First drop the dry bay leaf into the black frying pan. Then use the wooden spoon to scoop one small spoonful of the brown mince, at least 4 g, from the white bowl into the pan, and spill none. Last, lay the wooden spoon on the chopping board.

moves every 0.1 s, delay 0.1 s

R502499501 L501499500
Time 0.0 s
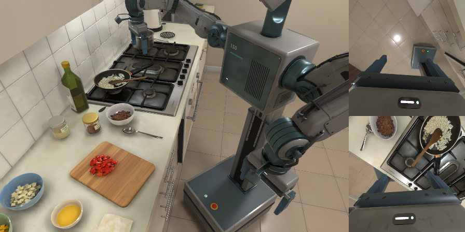C542 R458629526500600500446500584110e502595602 L560643335500600500447500584110e629530349

R502496501e500496500 L502497500
R502490501e500490500 L502490500e498491500
R502481501e501479500 L502481500e499482500
R502472500e504462500 L502472500e500474501
R502465500e507448500 L502465500e500469503
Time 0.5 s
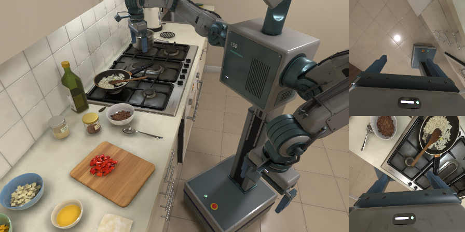C542 R458626526500600500446500584110e502593602 L560640335500600500446500584110e629528349

R502464500e506450500 L501465500e500468502
R502465501e504456500 L501466500e499469502
R501469501e501465500 L501469500e499471501
R501472501e500471500 L501472500e498472500
R501476501e496485500 L501476500e497474498
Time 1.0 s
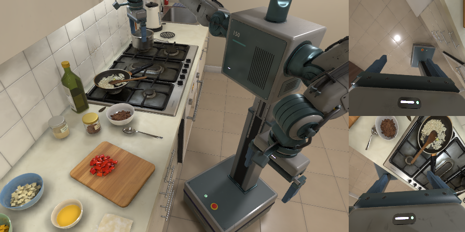C542 R458613526500600500446500584110e504576602 L560627335500600500446500584110e629516350

R502483500e493500500 L501484500e496480496
hold
R502497500
hold
hold
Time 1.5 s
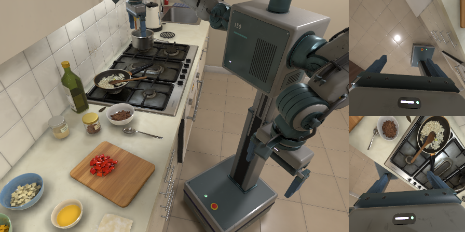C542 R458608526500600500446500584110e502574602 L560622335500600500447500584110e629509348

R502498501
hold
hold
R500499501
R495501501499499501500
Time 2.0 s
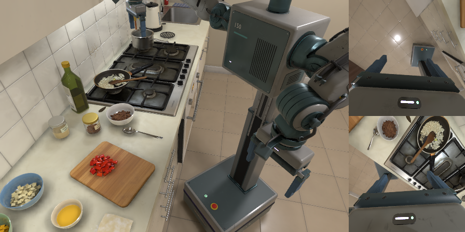C542 R458608526500600500446500584110e502573602 L560622335500600500446500584110e629509349

R488504501498497503500
R480507501497495504500
R472511502496494506500e488536495
R465514503496493507500e487542493
R460519502495492508500e482556489
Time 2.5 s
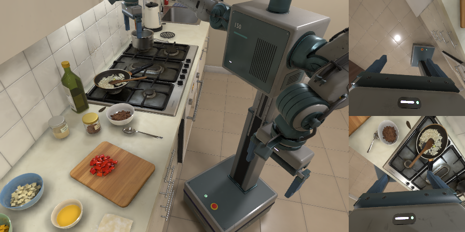C542 R451611526496600497442500582110e501578602 L560622335500600500446500584110e629509349

R455523502496491508500e483558487
R452529502496491508500e483560481
R450535501497490508500e483564475
R449541499498490508500 L502499500
R451547497500489507500
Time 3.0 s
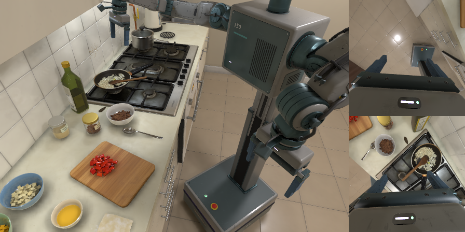C542 R432621526487599490432499574110e494600596 L560622335500600500446500584110e629509349

R454552494501489506500
R458557490503489504500
R463561486504489503500
R469564482505488501500
R475564478506488499500
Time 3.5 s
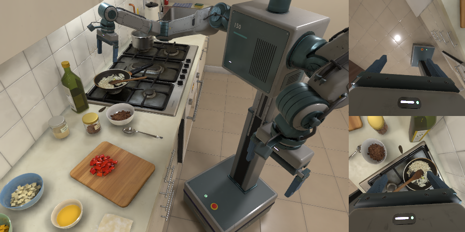C542 R414643523483598489422494563110e488627581 L560622335500600500446500584110e629509349

R482563475506487498500
R489560472507487497500
R494556470507487496500
R498550469506487496500
R501544470506488496500
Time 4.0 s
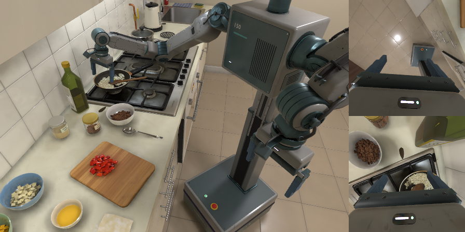C542 R407668513488599494412492547110e486648559 L560622335500600500446500584110e629509349

R504537473505489496500
R505529477504491497500
R505522483503493497500
R504514488
hold
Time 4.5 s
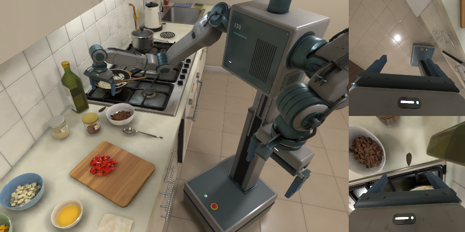C542 R408681504494600499406495535110e488657543 L560622335500600500446500584110e629509349

hold
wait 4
R502498500
hold
R502498501
hold
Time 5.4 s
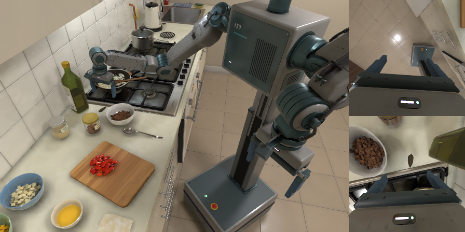C542 R409682502495600499406495534110e488659541 L560622335500600500446500584110e629509349

hold
hold
R499501499500500499467
R496504497500500499460
R491510495500500498460
R486517493500499497460
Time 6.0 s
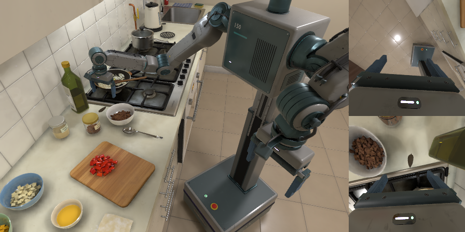C542 R408683502495600500406496534110e488658540 L560622335500600500446500584110e629509349

R483523492501500497460
R483528492501500497460
R486528493
R490526495500500499500
R494520497
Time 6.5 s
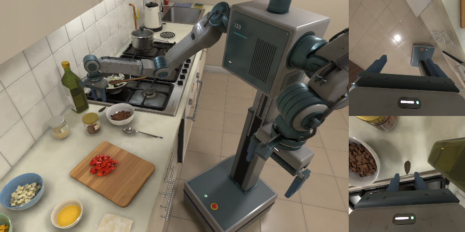C542 R402692499500600500406500534040e485658531 L560622335500600500446500584110e629509349

R497515499
hold
hold
hold
hold
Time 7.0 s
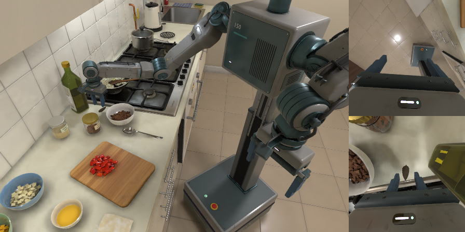C542 R400698499500600500406500534040e485658529 L560622335500600500446500584110e629509349

R501499500
hold
R502501500
R503505500
R504512499500501500500
R504519499
R503522499
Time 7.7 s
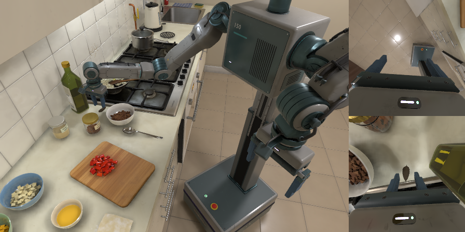C542 R401700498500600500406500534040e485659529 L560622335500600500446500584110e629509349

R502521500500501500500
R501516501
R501511501
R501506500
hold
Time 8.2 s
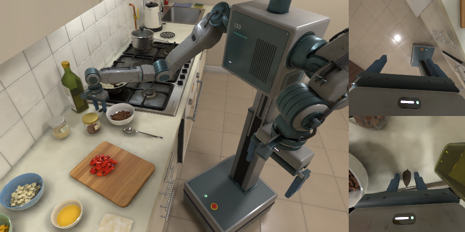C542 R401708498500600500406500535040e487660527 L560622335500600500446500584110e629509349

hold
hold
R501503500500500500492
R501502500500500500489
hold
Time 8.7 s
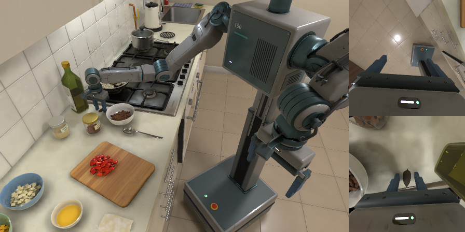C542 R401708498500600500406500535040e486660527 L560622335500600500446500584110e629509349

hold
hold
R501502501500500500496
hold
R501502501500500500497
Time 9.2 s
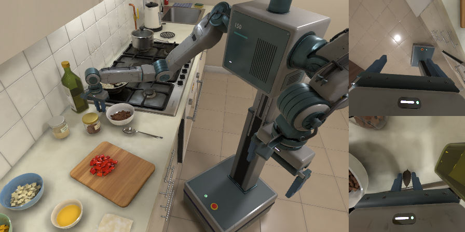C542 R401708498500600500406500535025e486660527 L560622335500600500446500584110e629509349

hold
hold
hold
R501500501 L500497501
R501493501e500491498 L500490501e498491500
R501484501e500482498 L500481501e498482500
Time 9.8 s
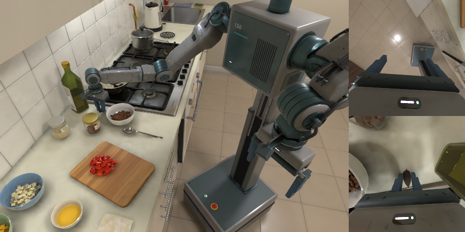C542 R401708498500600500406500535023e486660527 L560622335500600500446500584110e629509349

R500474501e499474498 L501473501e498474500
R501470501e499471498 L502471501e497472500
R502473501e499473497 L503475501e496474499
R502482500e499481497 L502483500e496482498
hold
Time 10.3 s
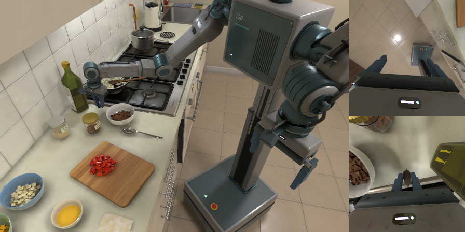C542 R401699498500600500406500535023e487652528 L560612335500600500446500584110e629501349

hold
hold
hold
hold
hold
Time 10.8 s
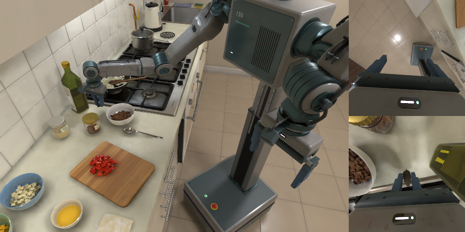C542 R401698498500600500406500535023e487650527 L560611335500600500446500584110e629498348

R501494501
R501490501
R500483500
R501477501
R505472502500502500500
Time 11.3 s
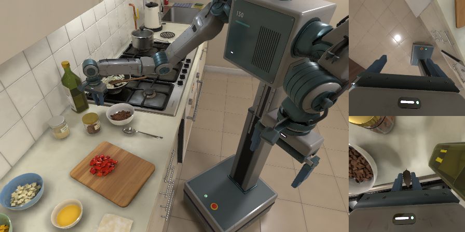C542 R401695498500600500406500535023e487649528 L560611335500600500446500584110e629498349

R510471505500505501500 L502499501
R519475509500510501500
R526481513500515501500
R533487517500520501500
R537492520500523502500
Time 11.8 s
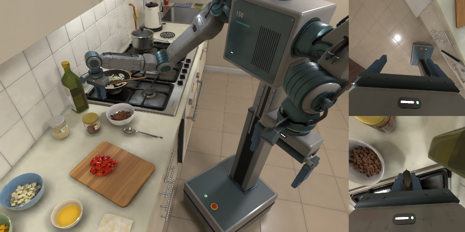C542 R406686501499600500411499545023e488650534 L560611335500600500446500584110e629498349

R538495521499525502500
R536496522499526502500
R531496523499526502500
R526496524499526502500
R520495524499526502500
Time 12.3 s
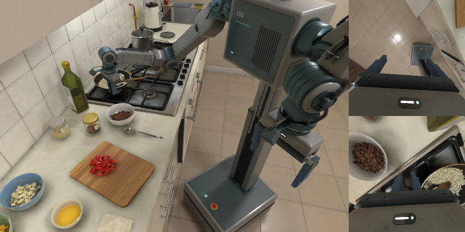C542 R420684509495600501431496573023e498652551 L560611335500600500446500584110e629498349

R514495525499526502500
R506494525499526502500
R500494526499526502500
R492494526498526503500
R486494527498526503500
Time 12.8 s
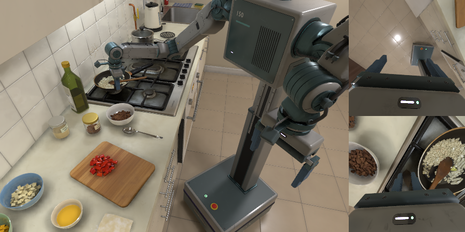C542 R423682519493600502461496592023e502647565 L560611335500600500446500584110e629498349

R479493527498526503500
R473493528498526503500
R467493528498526503500
R463493529498526503500
R462496527498524503500
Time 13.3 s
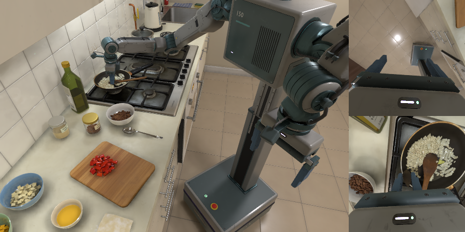C542 R413680530490599502496498600023e499641570 L560611335500600500446500584110e629498349

R464500524499521503500
R471508519499517503500
R479516513499512502500
R489523508500507502500
R495525503
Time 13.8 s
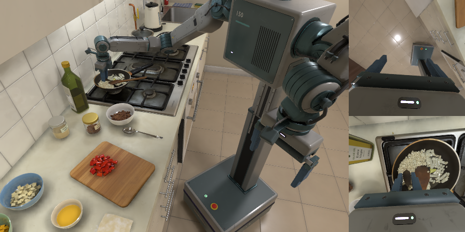C542 R401683538487599503522500598023e493639566 L560611335500600500446500584110e629498349

R499522502
R501516500
R501509500
R501503500500500500515
hold
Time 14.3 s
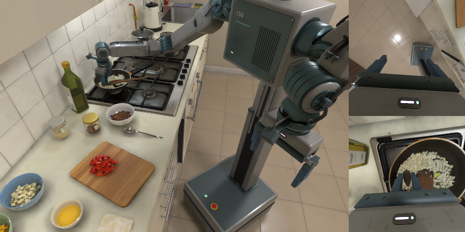C542 R400691538486599503524500597023e494642563 L560611335500600500446500584110e629498349

hold
hold
hold
hold
hold
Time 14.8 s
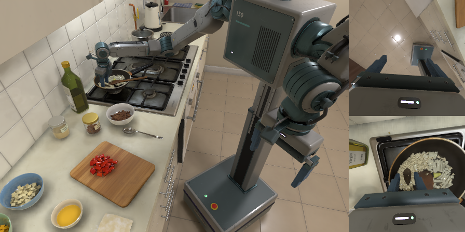C542 R400691538487599503524500597038e494642563 L560611335500600500446500584110e629498349

hold
hold
hold
hold
hold
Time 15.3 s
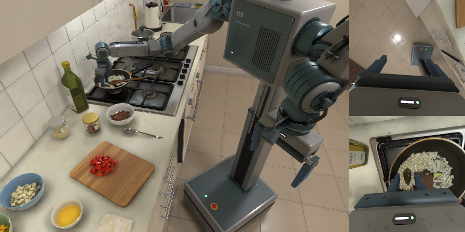C542 R400691538487599503524500597038e494642563 L560611335500600500446500584110e629498349

hold
R502494500500500500504
R502489500500500500506
R503480500
R506473501
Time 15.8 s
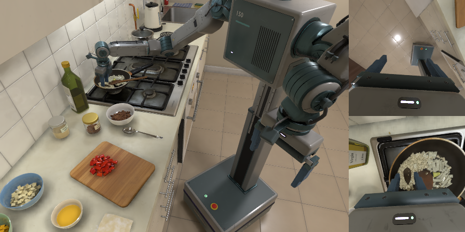C542 R400690538487599503524500597038e494642563 L560611335500600500446500584110e629498349

R514469502
R524471503499500499500
R537476504499500498500
R549483505499500497500
R558489506499500496500
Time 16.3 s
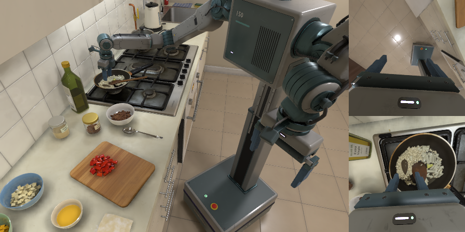C542 R407679539488599503524500597044e496637572 L560611335500600500446500584110e629498349

R562493506499500495500
R564495506499500495500
R563497505499500495500
R558501504499500496500
R551505502499500496500
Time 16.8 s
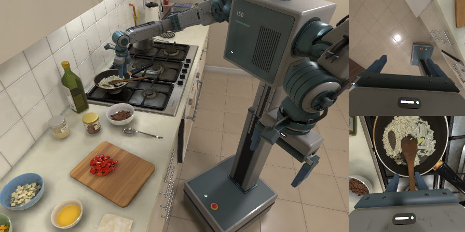C542 R431677542492600502524499597044e506619594 L560611335500600500446500584110e629498349

R540512500
R529517499
R518519499499500498500
R511518500499500499500
R506513500
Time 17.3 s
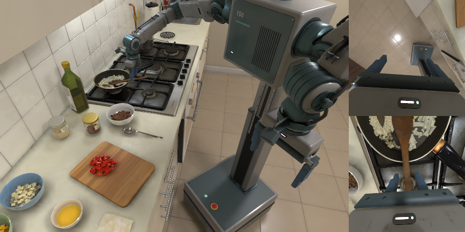C542 R443683541495600502524500597044e508603602 L560611335500600500446500584110e629498349

R504509500
hold
R502501500
hold
hold
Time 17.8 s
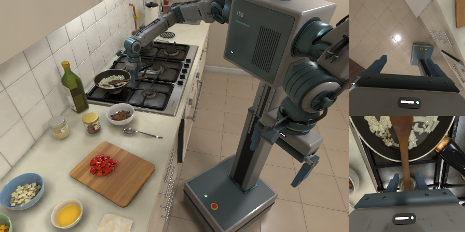C542 R444686542496600501524500597044e510608602 L560611335500600500446500584110e629498349

hold
hold
hold
hold
hold
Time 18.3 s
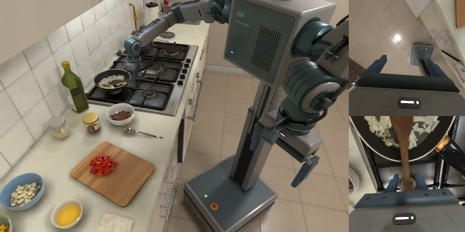C542 R444687542496600501524500597044e510608602 L560611335500600500446500584110e629498349

hold
R501498500500500500460
R501498500500500500460
R501499500500500500460
hold
R502499500500500500469
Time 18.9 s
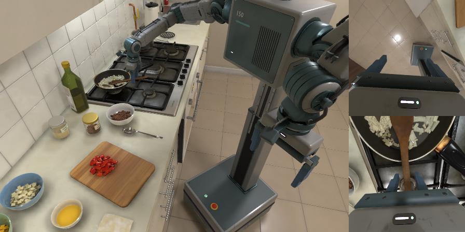C542 R444686541496600501524500597031e510608602 L560611335500600500446500584110e629498349

hold
hold
hold
hold
hold
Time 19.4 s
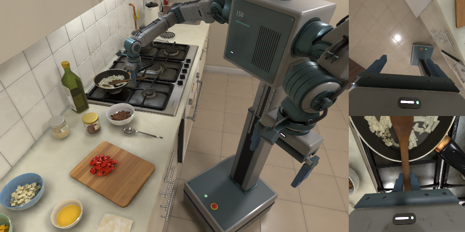C542 R444687541496600501524500597018e510609602 L560611335500600500446500584110e629498349

hold
R501495500
R500490500500500499500
R498481498499500498500
R496473496499500497500
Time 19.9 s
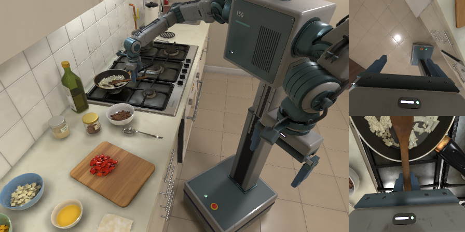C542 R444686541496600501524500597018e510608602 L560611335500600500446500584110e629498349

R493464492499502496500
R491457488499504495500
R489455480498507495500
R490458472497510496500
R492468461496514498500
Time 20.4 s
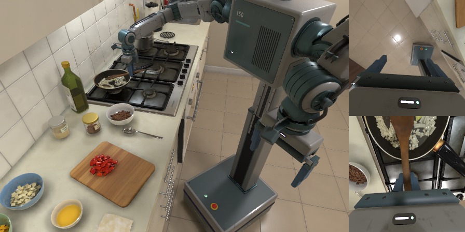C542 R441673538502600500527500596018e505605600 L560611335500600500446500584110e629498349

R495477452495518500500
R498487443494521501500
R499493437493523503500
R499496434493524503500
R497496434493525503500
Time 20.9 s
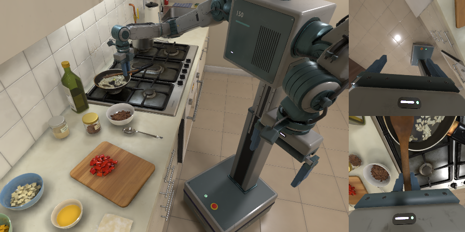C542 R438664520502600492549506587018e502628585 L560611335500600500446500584110e629498349

R496494435492525502500
R494493437492525502500
R492491439491524501500
R490490441491524501500
R489489444491524500500
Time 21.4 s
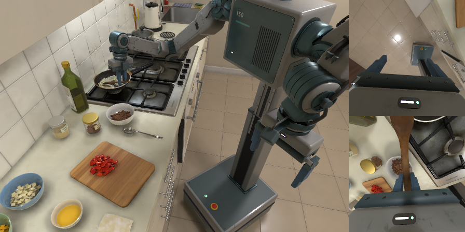C542 R436663494495598482575515565018e499649559 L560611335500600500446500584110e629498349

R488488446491524500500
R487487449491524499500
R486486451490524499500
R485486454490524498500
R485485456489524497500
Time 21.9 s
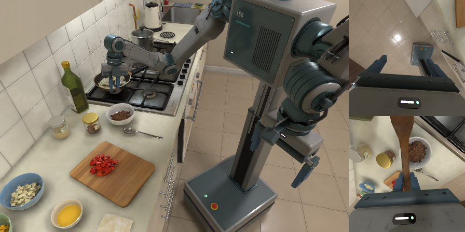C542 R431658473489596473592521535018e496656535 L560611335500600500446500584110e629498349

R484485459489524496500
R484484461489523496500
R484485463489523496500
R484485466489523495500
R484485468488523494500
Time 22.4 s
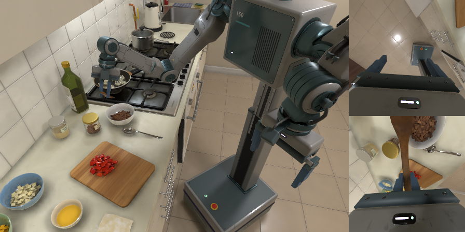C542 R424653456483592464598518500018e493656518 L560611335500600500446500584110e629498349

R484486471488522494500
R485489474488521494500
R487494477488520494500
R490500482489517495500
R493505487491513496500
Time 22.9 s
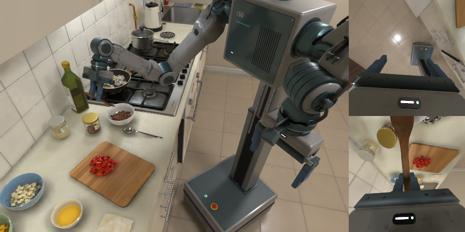C542 R418649444479587456595507469018e491654509 L560611335500600500446500584110e629498349

R496508493494508497500
R498509497496505498500
R500507500
R501504501499501500500
hold
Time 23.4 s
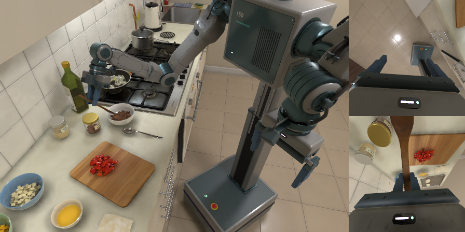C542 R416652441477584451590500457018e492655508 L560611335500600500446500584110e629498349

hold
hold
R501502502
R501507503
R502514506499499500500
R503520508
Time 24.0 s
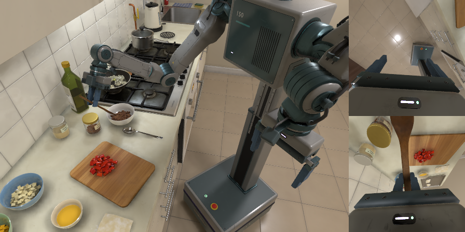C542 R416653441477584451590500457018e493656509 L560611335500600500446500584110e629498349

R504525510498499499500
R505527510
R505527511
R505526511500499499500
R505525510502499498500
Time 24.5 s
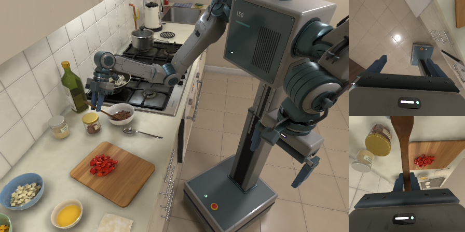C542 R417663444478583449591498458018e497659515 L560611335500600500446500584110e629498349

R505524508505499497500
R504524506509500495500
R503524503513500494500
R501524502516500493500
R501524502518500492500
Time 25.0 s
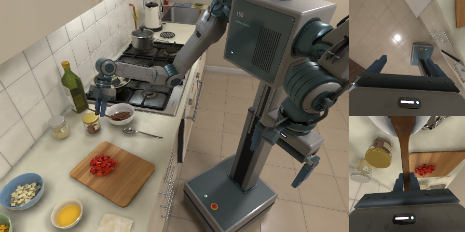C542 R418673447482588456591497458018e499660514 L560611335500600500446500584110e629498349

R502524503518501491500
R503524505518501491500
R504522508518500491500
R505521509519500492500
R505518509519500491500
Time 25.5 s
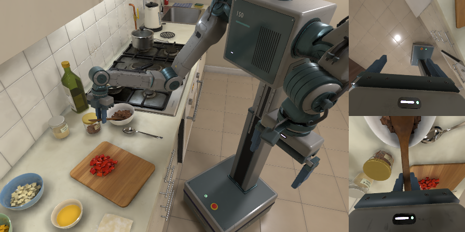C542 R419683448493597478590497457018e497658503 L560611335500600500446500584110e629498349

R504516508520500491500
R502513505520500491500
R501510501520500491500
R500507497518500492500
R498505494516500492500
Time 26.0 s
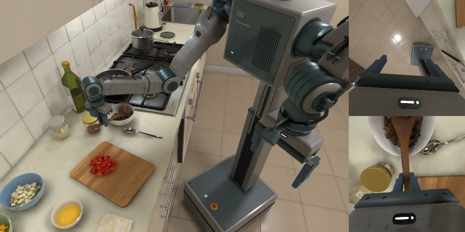C542 R420690450506600505590497457018e494653491 L560611335500600500446500584110e629498349

R496503492515500493500
R496501491515500493500
R496495491515500494500
R497490493513500494500
R498487495510500495500
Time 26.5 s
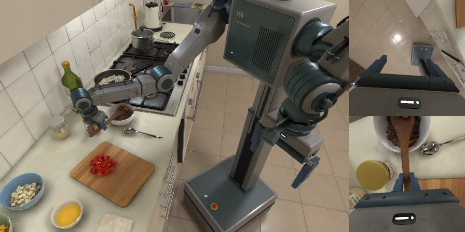C542 R418692447516595527590497456018e488641479 L560611335500600500446500584110e629498349

R500487499506500497500
hold
hold
hold
R501498501
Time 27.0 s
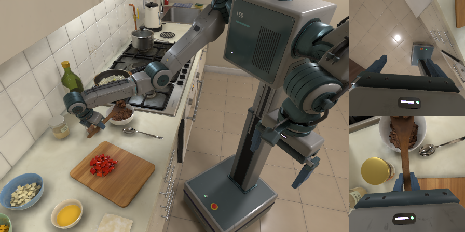C542 R418688445520592535590497456018e484634474 L560611335500600500446500584110e629498349

hold
hold
R501498501500498500500
R501497502500497500500
R500496503499494500500
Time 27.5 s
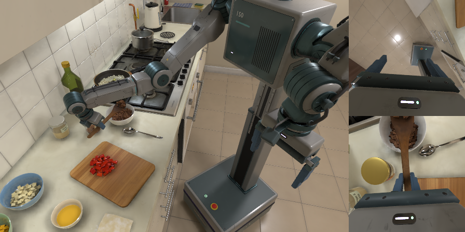C542 R418688445520591535590497456018e484634473 L560611335500600500446500584110e629498349

R500495503499492500500
R500494504498489501500
R499492504498487501500
R499491506498484501500
R498491508498482500500
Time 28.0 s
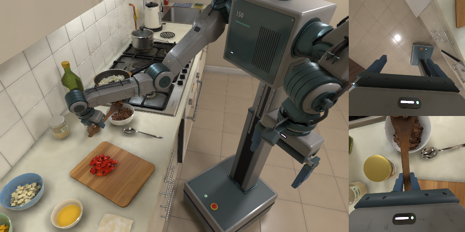C542 R417687446515592535594497467018e487637474 L560611335500600500446500584110e629498349

R498491511498480500500
R497491513498480500500
R496491518498480500500
R494491522499481500500
R492491528499483500500
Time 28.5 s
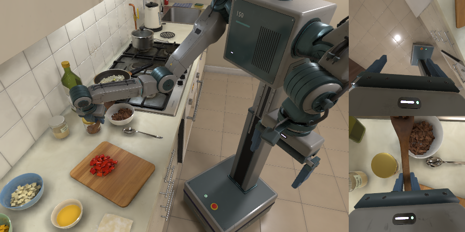C542 R416683450505593535600497492018e490643477 L560611335500600500446500584110e629498349

R490492532500485500500
R488493537500489500500
R486494539501492500500
R485495542501497500500
R484496544501501500500
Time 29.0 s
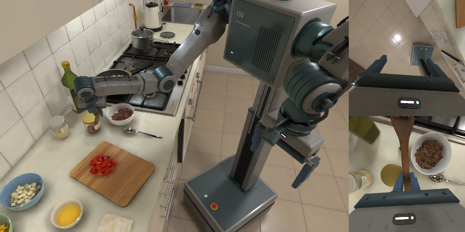C542 R412681462499594535599497512018e490647486 L560611335500600500446500584110e629498349

R485498545501504500500
R486499546501506501500
R488500546501507501500
R491501546501508501500
R494502546501508500500
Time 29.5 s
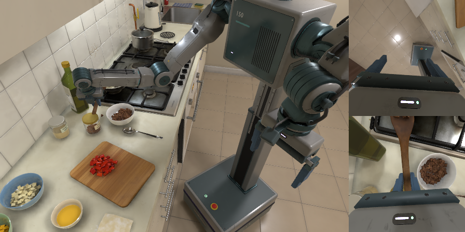C542 R406680479500593536600497508018e486647498 L560611335500600500446500584110e629498349

R497503547501507500500
R499502546
R501501545499503500500
R504499541496502500500
R505496537493502500500
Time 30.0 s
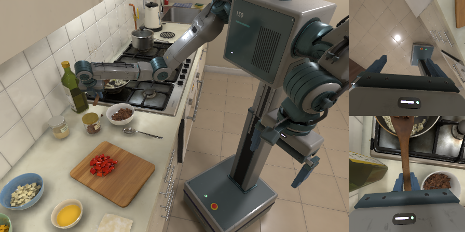C542 R404682496503593537600497499018e485648511 L560611335500600500446500584110e629498349

R506492531489501500500
R506487525486500500500
R507483519481500500500
R506480514478500500500
R505477510476500500500
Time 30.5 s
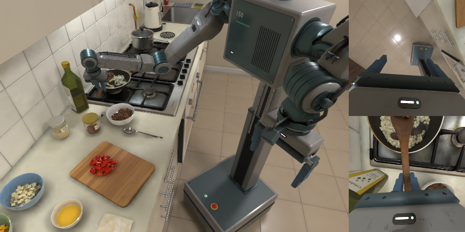C542 R406679508503597522600497498018e485648530 L560611335500600500446500584110e629498349

R504475508475500500500
R503473508474500500500
R503472510473500500500
R502471512473500500500
R502470515473500500500
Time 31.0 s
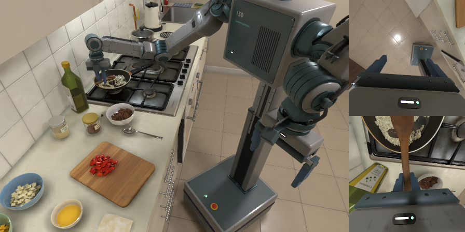C542 R407670512503599489600497500018e486641551 L560611335500600500446500584110e629498349

R501470517473500500500
R501470520473500500500
R501471520475500500500
R501473520477500501500
R501476517480500501500
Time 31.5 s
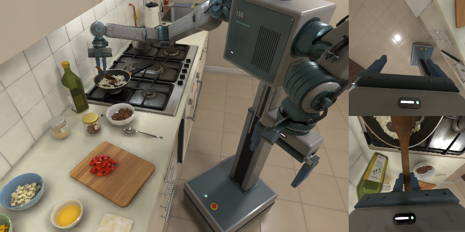C542 R407660519503589455600497501018e489629572 L560611335500600500446500584110e629498349

R501480515483500500500
R501484511488501500500
R501488508491500500500
hold
hold
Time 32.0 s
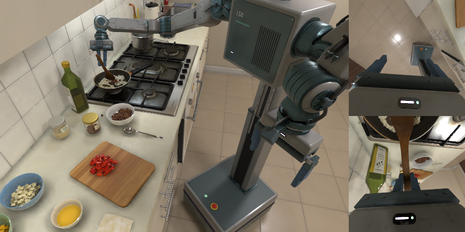C542 R407653524502577436600498501018e493621582 L560611335500600500446500584110e629498349

hold
hold
R502498500
hold
R503498500
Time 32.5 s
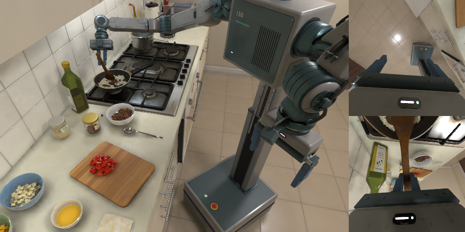C542 R407652525503576435600498502018e493620583 L560611335500600500446500584110e629498349

hold
hold
hold
hold
hold
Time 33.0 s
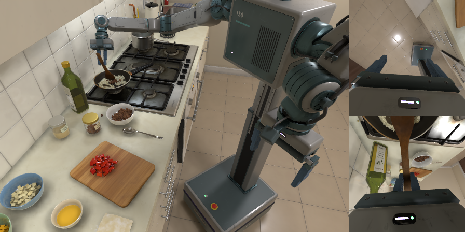C542 R407652525503576435600498502018e493620583 L560611335500600500446500584110e629498349

hold
R504500498502499500500
R505501496504497501500
R509505493508493501500
R511508490512490501500
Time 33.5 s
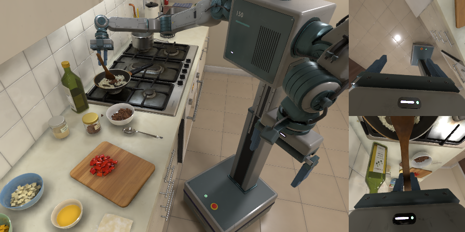C542 R407652525503577436600498502018e493620583 L560611335500600500446500584110e629498349

R515511488516487502500
R517514487518485502500
R519516488519484503500
R521518490519483504500
R523520493519483505500
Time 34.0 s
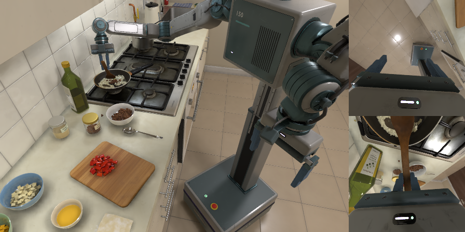C542 R412657520511588453598498519018e491627576 L560611335500600500446500584110e629498349

R524521495519483506500
R525523499519483507500
R525525501519483507500
R525527504519483508500
R525528506518483509500
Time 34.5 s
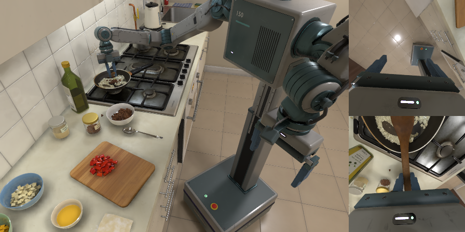C542 R421667518511597480591498541018e493636570 L560611335500600500446500584110e629498349

R525529509517484510500
R524529511516484510500
R521527511514486509500
R517524510512489508500
R512520507509493506500
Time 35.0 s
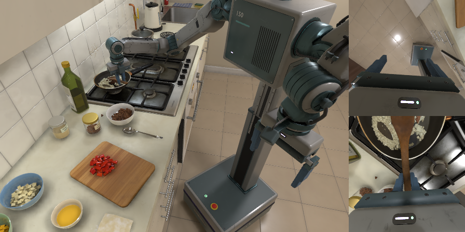C542 R430679522499600505580498560018e502644571 L560611335500600500446500584110e629498349

R508516504506496504500
R504513501504498503500
R502510500503499502500
R502508500502500502500
R501504500501500502522
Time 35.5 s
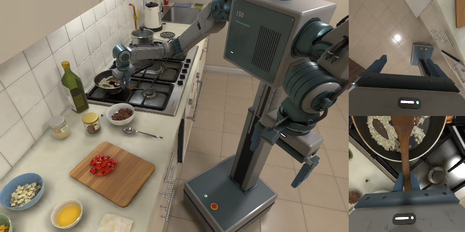C542 R433686523493599513576497565018e508648570 L560611335500600500446500584110e629498349

R502502500
hold
hold
hold
hold
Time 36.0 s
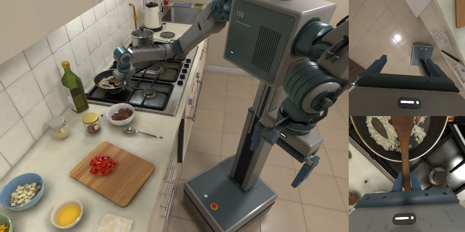C542 R433687523491599514576497565032e509649569 L560611335500600500446500584110e629498349

hold
hold
hold
R501499501
R500499501
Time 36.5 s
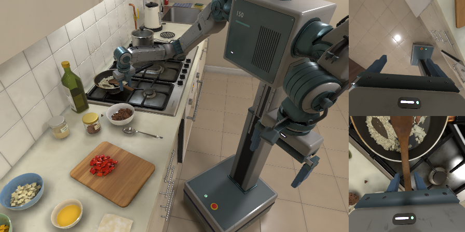C542 R433687523491599514576497565040e509650569 L560611335500600500446500584110e629498349

hold
hold
hold
hold
hold
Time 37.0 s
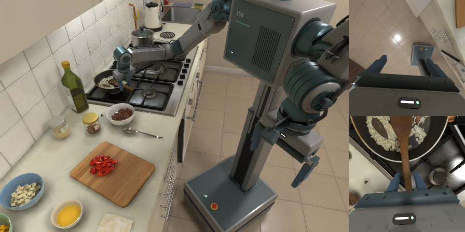C542 R433687523491599514576497565040e509649569 L560611335500600500446500584110e629498349

hold
hold
hold
hold
hold
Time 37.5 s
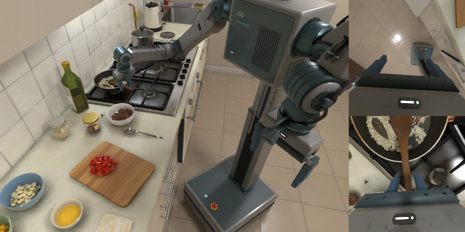C542 R433687523491599514576497565040e509649569 L560611335500600500446500584110e629498349

hold
hold
hold
R501494501
R501489501
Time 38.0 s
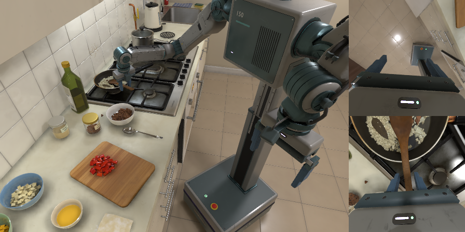C542 R433687523491599514576497565040e509649569 L560611335500600500446500584110e629498349

R500480500
R499473498500500500497
R494471491498501499500
R488475483496503498500
R479486470493505496500
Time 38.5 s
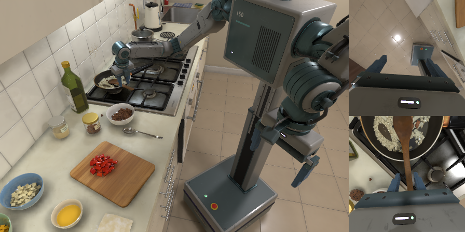C542 R432679522492599513577498564037e506647570 L560611335500600500446500584110e629498349

R472496460491506495497
R466505452491506495500
R463512450492506496500
R463517450494504497500
R464521453496503498500
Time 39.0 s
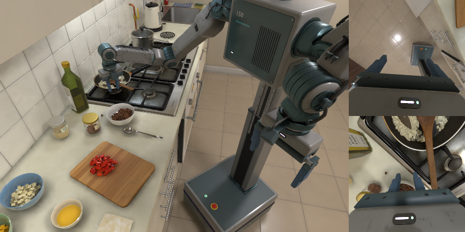C542 R420680506499600503581499558034e497651550 L560611335500600500446500584110e629498349

R467524457
R470526462
R476530470
R483532477
R490534485
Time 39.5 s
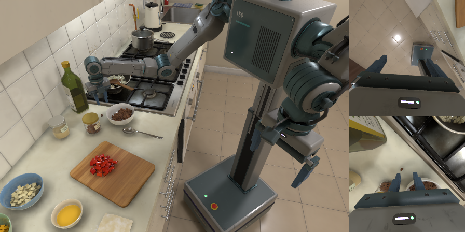C542 R407690490501600500583499556034e489652526 L560611335500600500446500584110e629498349

R495532491
R498526496
R500518498
R500510499
hold
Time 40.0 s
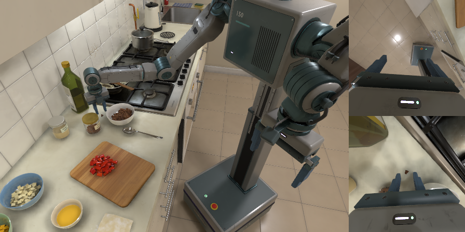C542 R405701487500600500582499557034e489652520 L560611335500600500446500584110e629498349

hold
hold
hold
hold
hold
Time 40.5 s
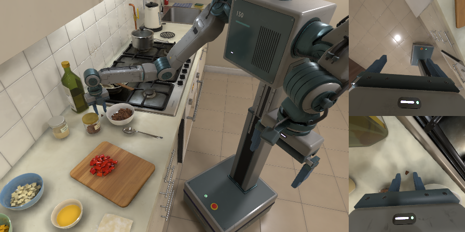C542 R405702486500600500582500557034e489653519 L560611335500600500446500584110e629498349

hold
hold
hold
hold
hold
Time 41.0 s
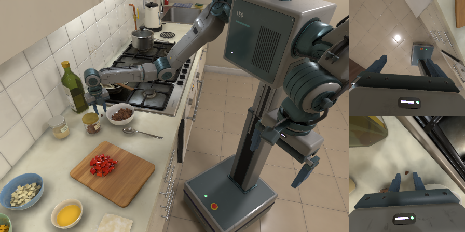C542 R405702486500600500582500557034e489653519 L560611335500600500446500584110e629498349

hold
R501502501500500500497
R501506501500500500496
R501511501
R501514501
R501512501500500500497
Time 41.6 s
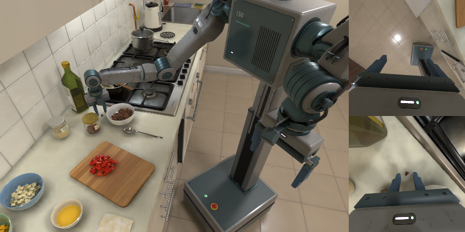C542 R405704487500600500582499557029e489653519 L560611335500600500446500584110e629498349

R501509501
R501504501499500500497
hold
R501499500500500501497
hold
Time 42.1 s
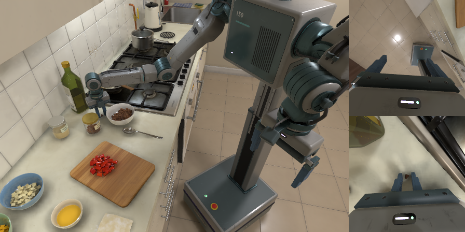C542 R405708487500600500582500557023e490653519 L560611335500600500446500584110e629498349

R501499500500500500497
hold
R501499501500500500497
hold
R501498501500500500497
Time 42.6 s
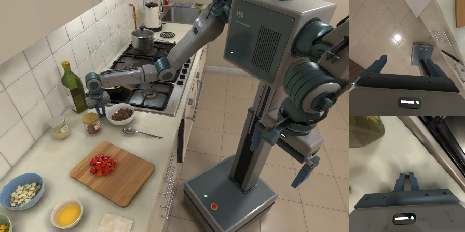C542 R405708487500600500582500557014e490653519 L560611335500600500446500584110e629498349

hold
R501498500500500500497
hold
R501499500500500500497
hold
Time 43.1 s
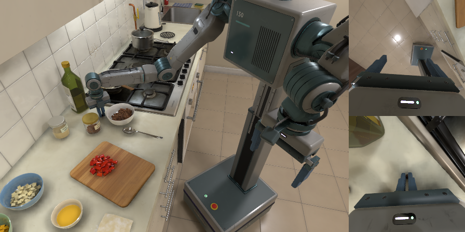C542 R405708487500600500582500557007e490653519 L560611335500600500446500584110e629498349

R501499501500500500507
hold
hold
hold
hold
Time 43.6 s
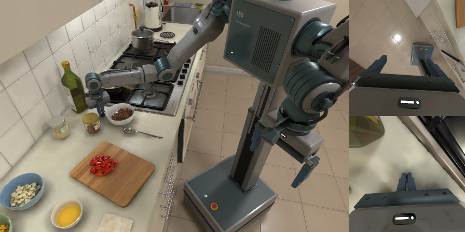C542 R405708487500600500582500557004e490653519 L560611335500600500446500584110e629498349

hold
hold
hold
hold
hold
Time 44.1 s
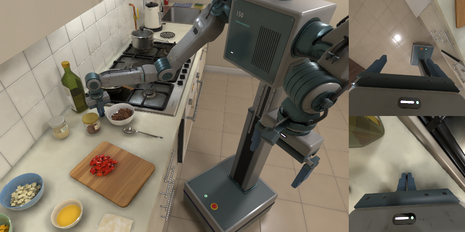C542 R405708487500600500582500557004e490653519 L560611335500600500446500584110e629498349

hold
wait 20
R501498500
R501496500
R501493500
R501490501
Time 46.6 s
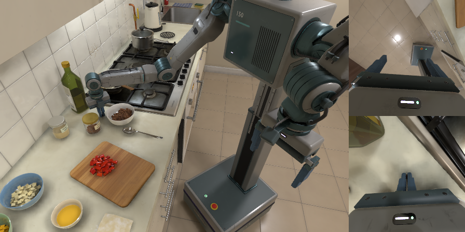C542 R405707487500600500582500557004e490653519 L560611335500600500446500584110e629498349

R501487501
R501484501
R501481501
R500479501
R500481501
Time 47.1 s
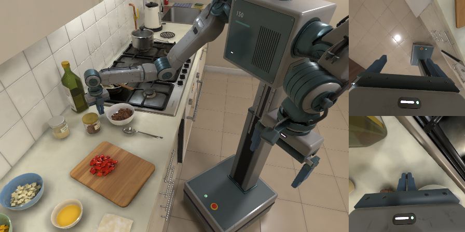C542 R405702487500600500582500557004e489653519 L560611335500600500446500584110e629498349

R500485501
R501490500
hold
hold
hold
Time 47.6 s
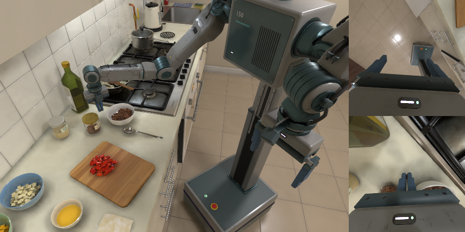C542 R405698487500600500582500557004e489652520 L560611335500600500446500584110e629498349

hold
hold
hold
hold
hold
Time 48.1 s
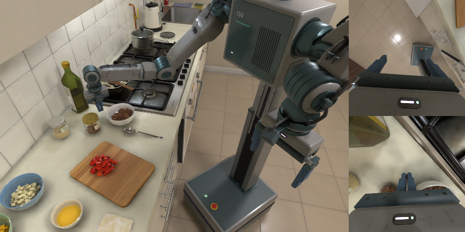C542 R405698487500600500582500557004e489652520 L560611335500600500446500584110e629498349

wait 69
R502494501
R504489500
R508481499
R512475497
R519475495
R526478493
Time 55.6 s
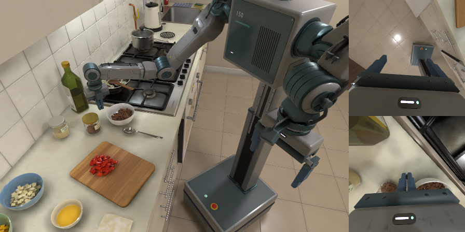C542 R406693486500600500582500557004e489652521 L560611335500600500446500584110e629498349

R533485490
R538491488
R541498488
R540504488
R536510489
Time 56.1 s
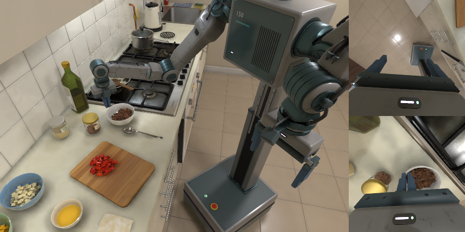C542 R419688482500600500582500557004e496658523 L560611335500600500446500584110e629498349

R531516490
R523519493
R515519496
R508516498
R504512500499500500524
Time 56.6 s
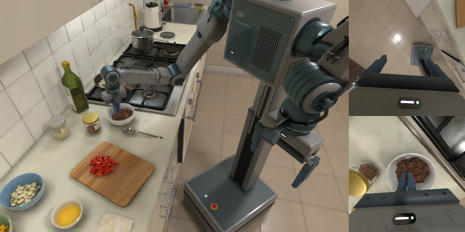C542 R430694478500600500582500557004e505664523 L560611335500600500446500584110e629498349

hold
hold
hold
R500499501
hold
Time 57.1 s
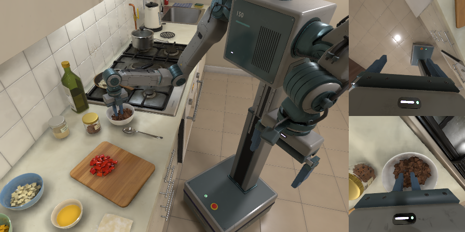C542 R431697478500600500582500557028e506665523 L560611335500600500446500584110e629498349

hold
hold
hold
hold
hold
hold
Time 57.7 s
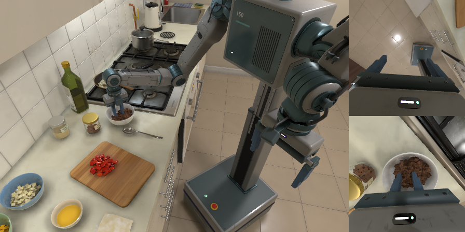C542 R431697478500600500582500557028e506665523 L560611335500600500446500584110e629498349

hold
R501495502500500500505
R501490504500500500510
R500481508
R499474514501499501508
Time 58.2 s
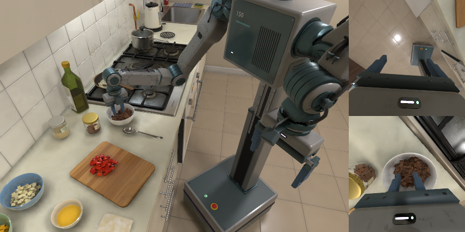C542 R431696479500600500582500557038e506665523 L560611335500600500446500584110e629498349

R497469524501498503500
R496468535502497505500
R495470547502496507500
R495473556503495508500
R498477562504494507500
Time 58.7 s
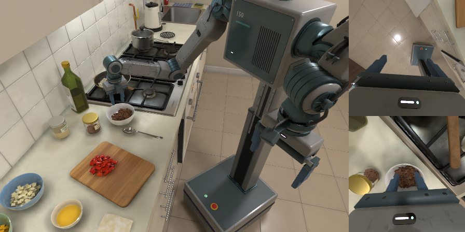C542 R429684490494600502580504559042e503661534 L560611335500600500446500584110e629498349

R502480563504494504503
R507483562504494501500
R510486559504494499500
R512493551504495498500
R511500542504496498500
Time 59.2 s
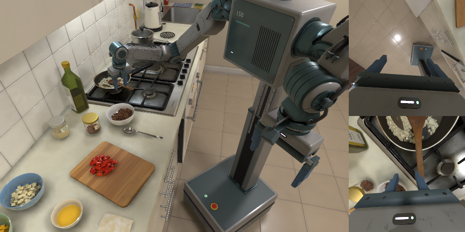C542 R430678514490599506575504566045e504651562 L560611335500600500446500584110e629498349

R510511529
R507518518
R505522508
R503521504
R502517501
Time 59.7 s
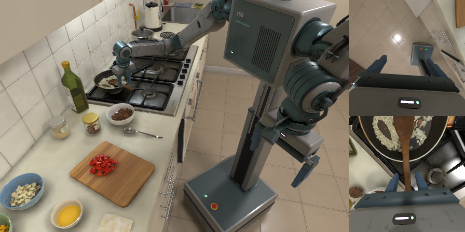C542 R433683524491599509573500568045e507644575 L560611335500600500446500584110e629498349

R502511501
R502505500500500500500
hold
hold
hold
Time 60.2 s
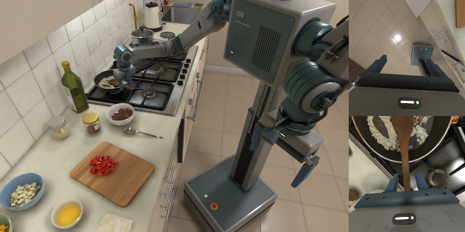C542 R433687524491599509573500568045e509646574 L560611335500600500446500584110e629498349

hold
hold
hold
hold
hold
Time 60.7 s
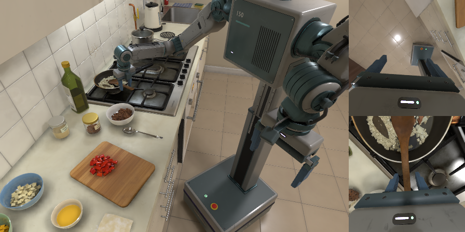C542 R433687524491599509573500568045e509646574 L560611335500600500446500584110e629498349

hold
hold
R501499501500500500460
R501499501500500500460
R501499500500500500460
hold
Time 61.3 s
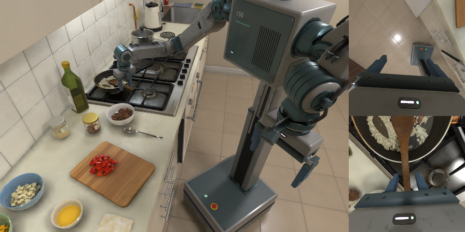C542 R433687524491599509573500568045e509646574 L560611335500600500446500584110e629498349

R501499500500500500460
R501498500500500500478
hold
hold
hold
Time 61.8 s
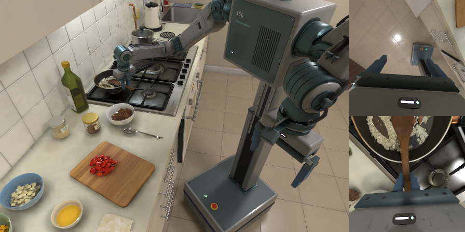C542 R433687524492599509573500568018e509646573 L560611335500600500446500584110e629498349

hold
R501499501
hold
hold
hold
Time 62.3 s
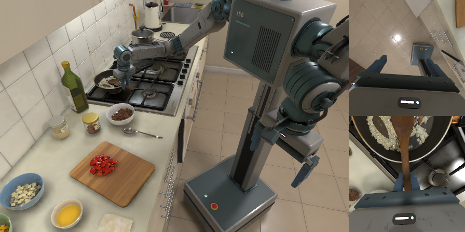C542 R433687524492599509573500568018e509646574 L560611335500600500446500584110e629498349

hold
hold
hold
hold
hold
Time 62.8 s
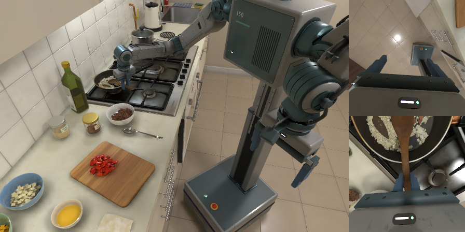C542 R433687524492599509573500568018e509646574 L560611335500600500446500584110e629498349

hold
R501496500
R501492500
R501485499
R501478499
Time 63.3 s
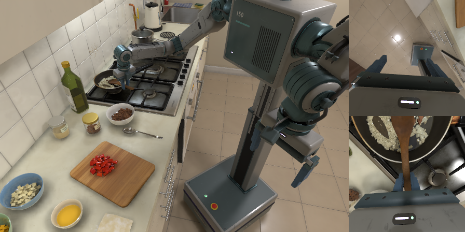C542 R433687524492599509573500568018e509646574 L560611335500600500446500584110e629498349

R500471498
R500468497
R500470497
R501477497
R501485498
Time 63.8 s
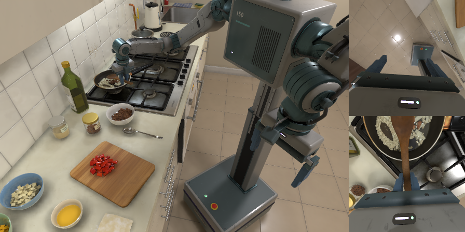C542 R433677523492599509573500568018e505642575 L560611335500600500446500584110e629498349

hold
hold
hold
hold
hold
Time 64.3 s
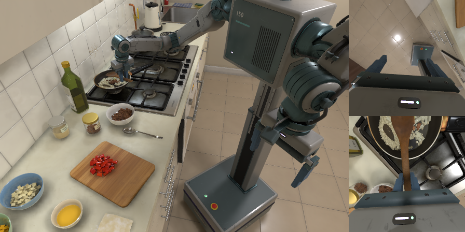C542 R433674523492599509573500568018e504641575 L560611335500600500446500584110e629498349

hold
hold
hold
hold
hold
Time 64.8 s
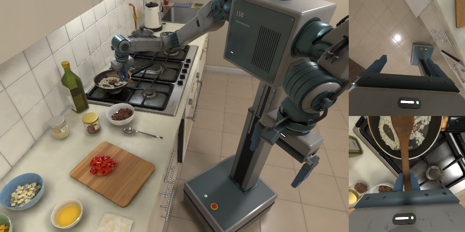C542 R433674523492599509573500568018e504641575 L560611335500600500446500584110e629498349

hold
hold
hold
hold
hold
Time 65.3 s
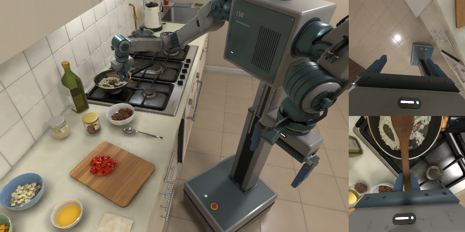C542 R433674523492599509573500568018e504641575 L560611335500600500446500584110e629498349

R502498497501498501500
R502498493501495501500
R502498485502489502500
R502498478503484503500
R503499470504480505500
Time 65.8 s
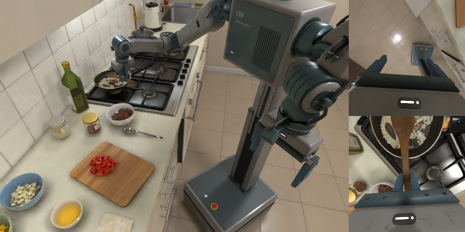C542 R433674521490599510570500571018e504643573 L560611335500600500446500584110e629498349

R503498466504478506500
R504499464504476506500
R504498463503475506500
R504499462502475505500
R504500462502475505500
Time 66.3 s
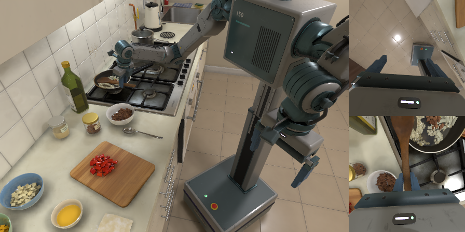C542 R434674508481598510546500589018e506654559 L560611335500600500446500584110e629498349

R504501461501475505500
R505501460501474505500
R505501459501474504500
R506501459500474503500
R506502459500474502500
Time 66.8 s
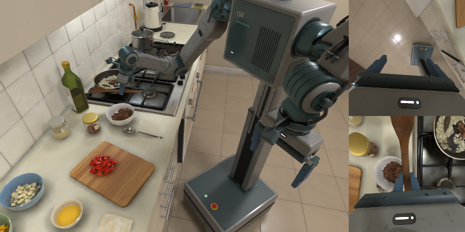C542 R435674492472596503512500599018e511663544 L560611335500600500446500584110e629498349

R507503459500474501500
R507504459500474501500
R508504459500474500500
R508504458500474500500
R509505458500474499500
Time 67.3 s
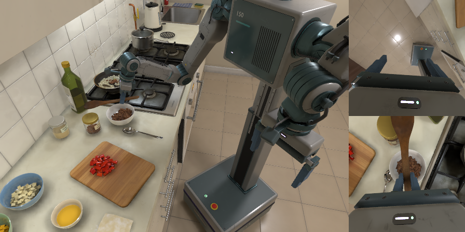C542 R437676476471596493477500597018e515668529 L560611335500600500446500584110e629498349

R509506458500475499500
R509506458500475498500
R509506458501474498500
R509506457501474498500
R509506457501474499500
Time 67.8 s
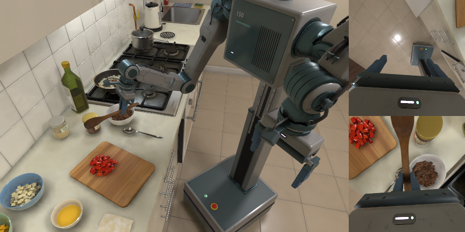C542 R440679459477596485445500583018e518670513 L560611335500600500446500584110e629498349

R510507457501474499500
R509507457501474499500
R509507456501474499500
R509507456500474500500
R509507456499474500500
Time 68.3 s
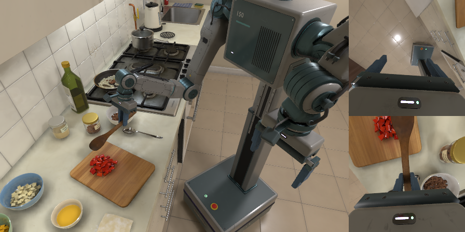C542 R444682442486597480419500559018e520669497 L560611335500600500446500584110e629498349

R509507456499474501500
R508506456499474501500
R509506455498474501500
R508506455497475501500
R508507456497475500500
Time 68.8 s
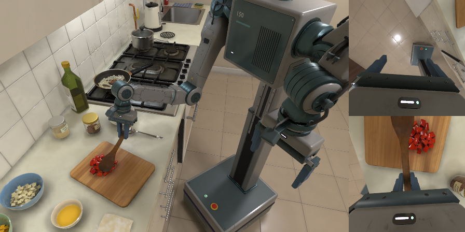C542 R447685424493597476404500526018e521666483 L560611335500600500446500584110e629498349

R508507458497476500500
R507509463497478500500
R506511470497482500500
R504512480498488500500
R503510489
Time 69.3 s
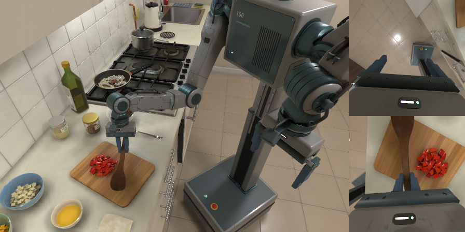C542 R450689407502596471400500495018e520661473 L560611335500600500446500584110e629498349

R501506496499497501500
R501503500
hold
hold
hold
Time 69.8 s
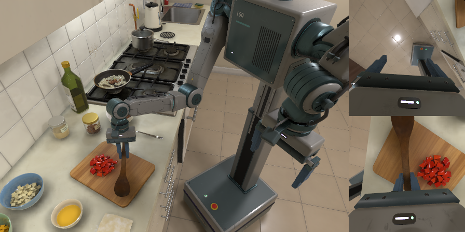C542 R450692404503595470401500489018e521661472 L560611335500600500446500584110e629498349

hold
hold
hold
R499498502
hold
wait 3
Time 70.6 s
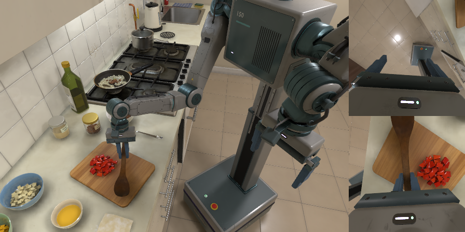C542 R450692404503595470401500489018e520661472 L560611335500600500446500584110e629498349

R500501502
R500504502
R499510503
R499515504
R499517504
R499517504
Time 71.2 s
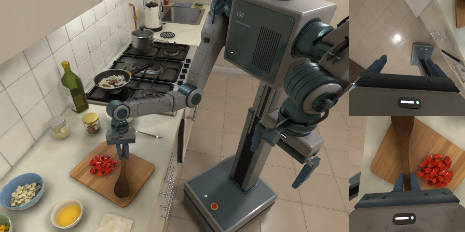C542 R450696405503596471401500489018e520661473 L560611335500600500446500584110e629498349

R499515502
R500512502
R501509501
R501506501
hold
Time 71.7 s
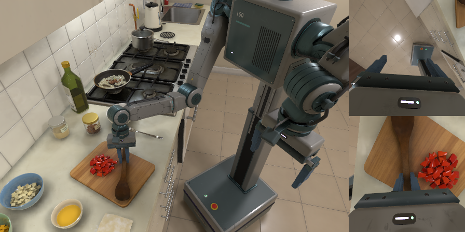C542 R449702405503596471401500489018e521662474 L560611335500600500446500584110e629498349

hold
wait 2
R500499502500501499515
hold
hold
R500499501500500500500
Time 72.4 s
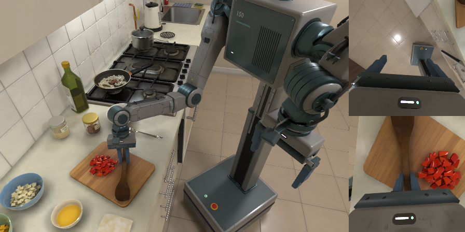C542 R449702405503595470401500489026e520662474 L560611335500600500446500584110e629498349

hold
hold
R501497501
R501494501
R501488502500500500511
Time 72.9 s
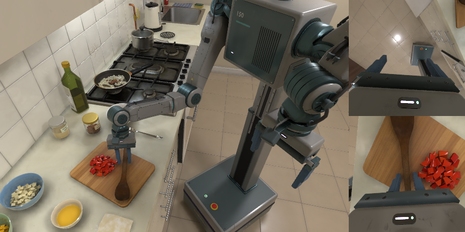C542 R449702405503596471401500489033e520662474 L560611335500600500446500584110e629498349

R501481502
R500472501500500500527
R500463501
R500457501
R500456501
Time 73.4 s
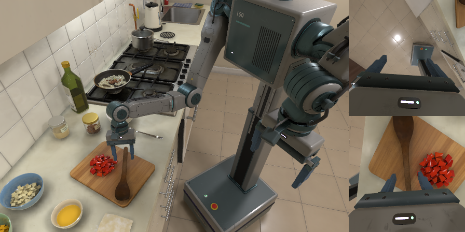C542 R449695405503596471401500489060e520661473 L560611335500600500446500584110e629498349

R501461501
R501469502
R500479502
R500488502
hold
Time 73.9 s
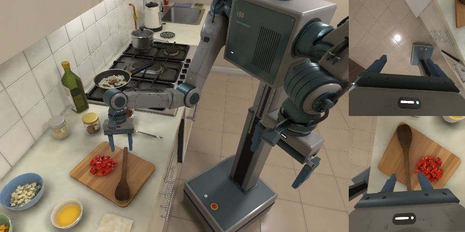C542 R449681405503596471401500489060e518659470 L560611335500600500446500584110e629498349

hold
hold
hold
hold
hold
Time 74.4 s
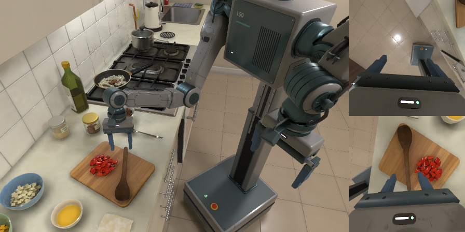C542 R449680405503596471401500489060e517658470 L560611335500600500446500584110e629498349

hold
hold
hold
hold
hold
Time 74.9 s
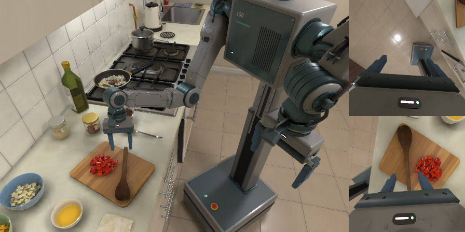C542 R449680405503596471401500489060e517658470 L560611335500600500446500584110e629498349

done
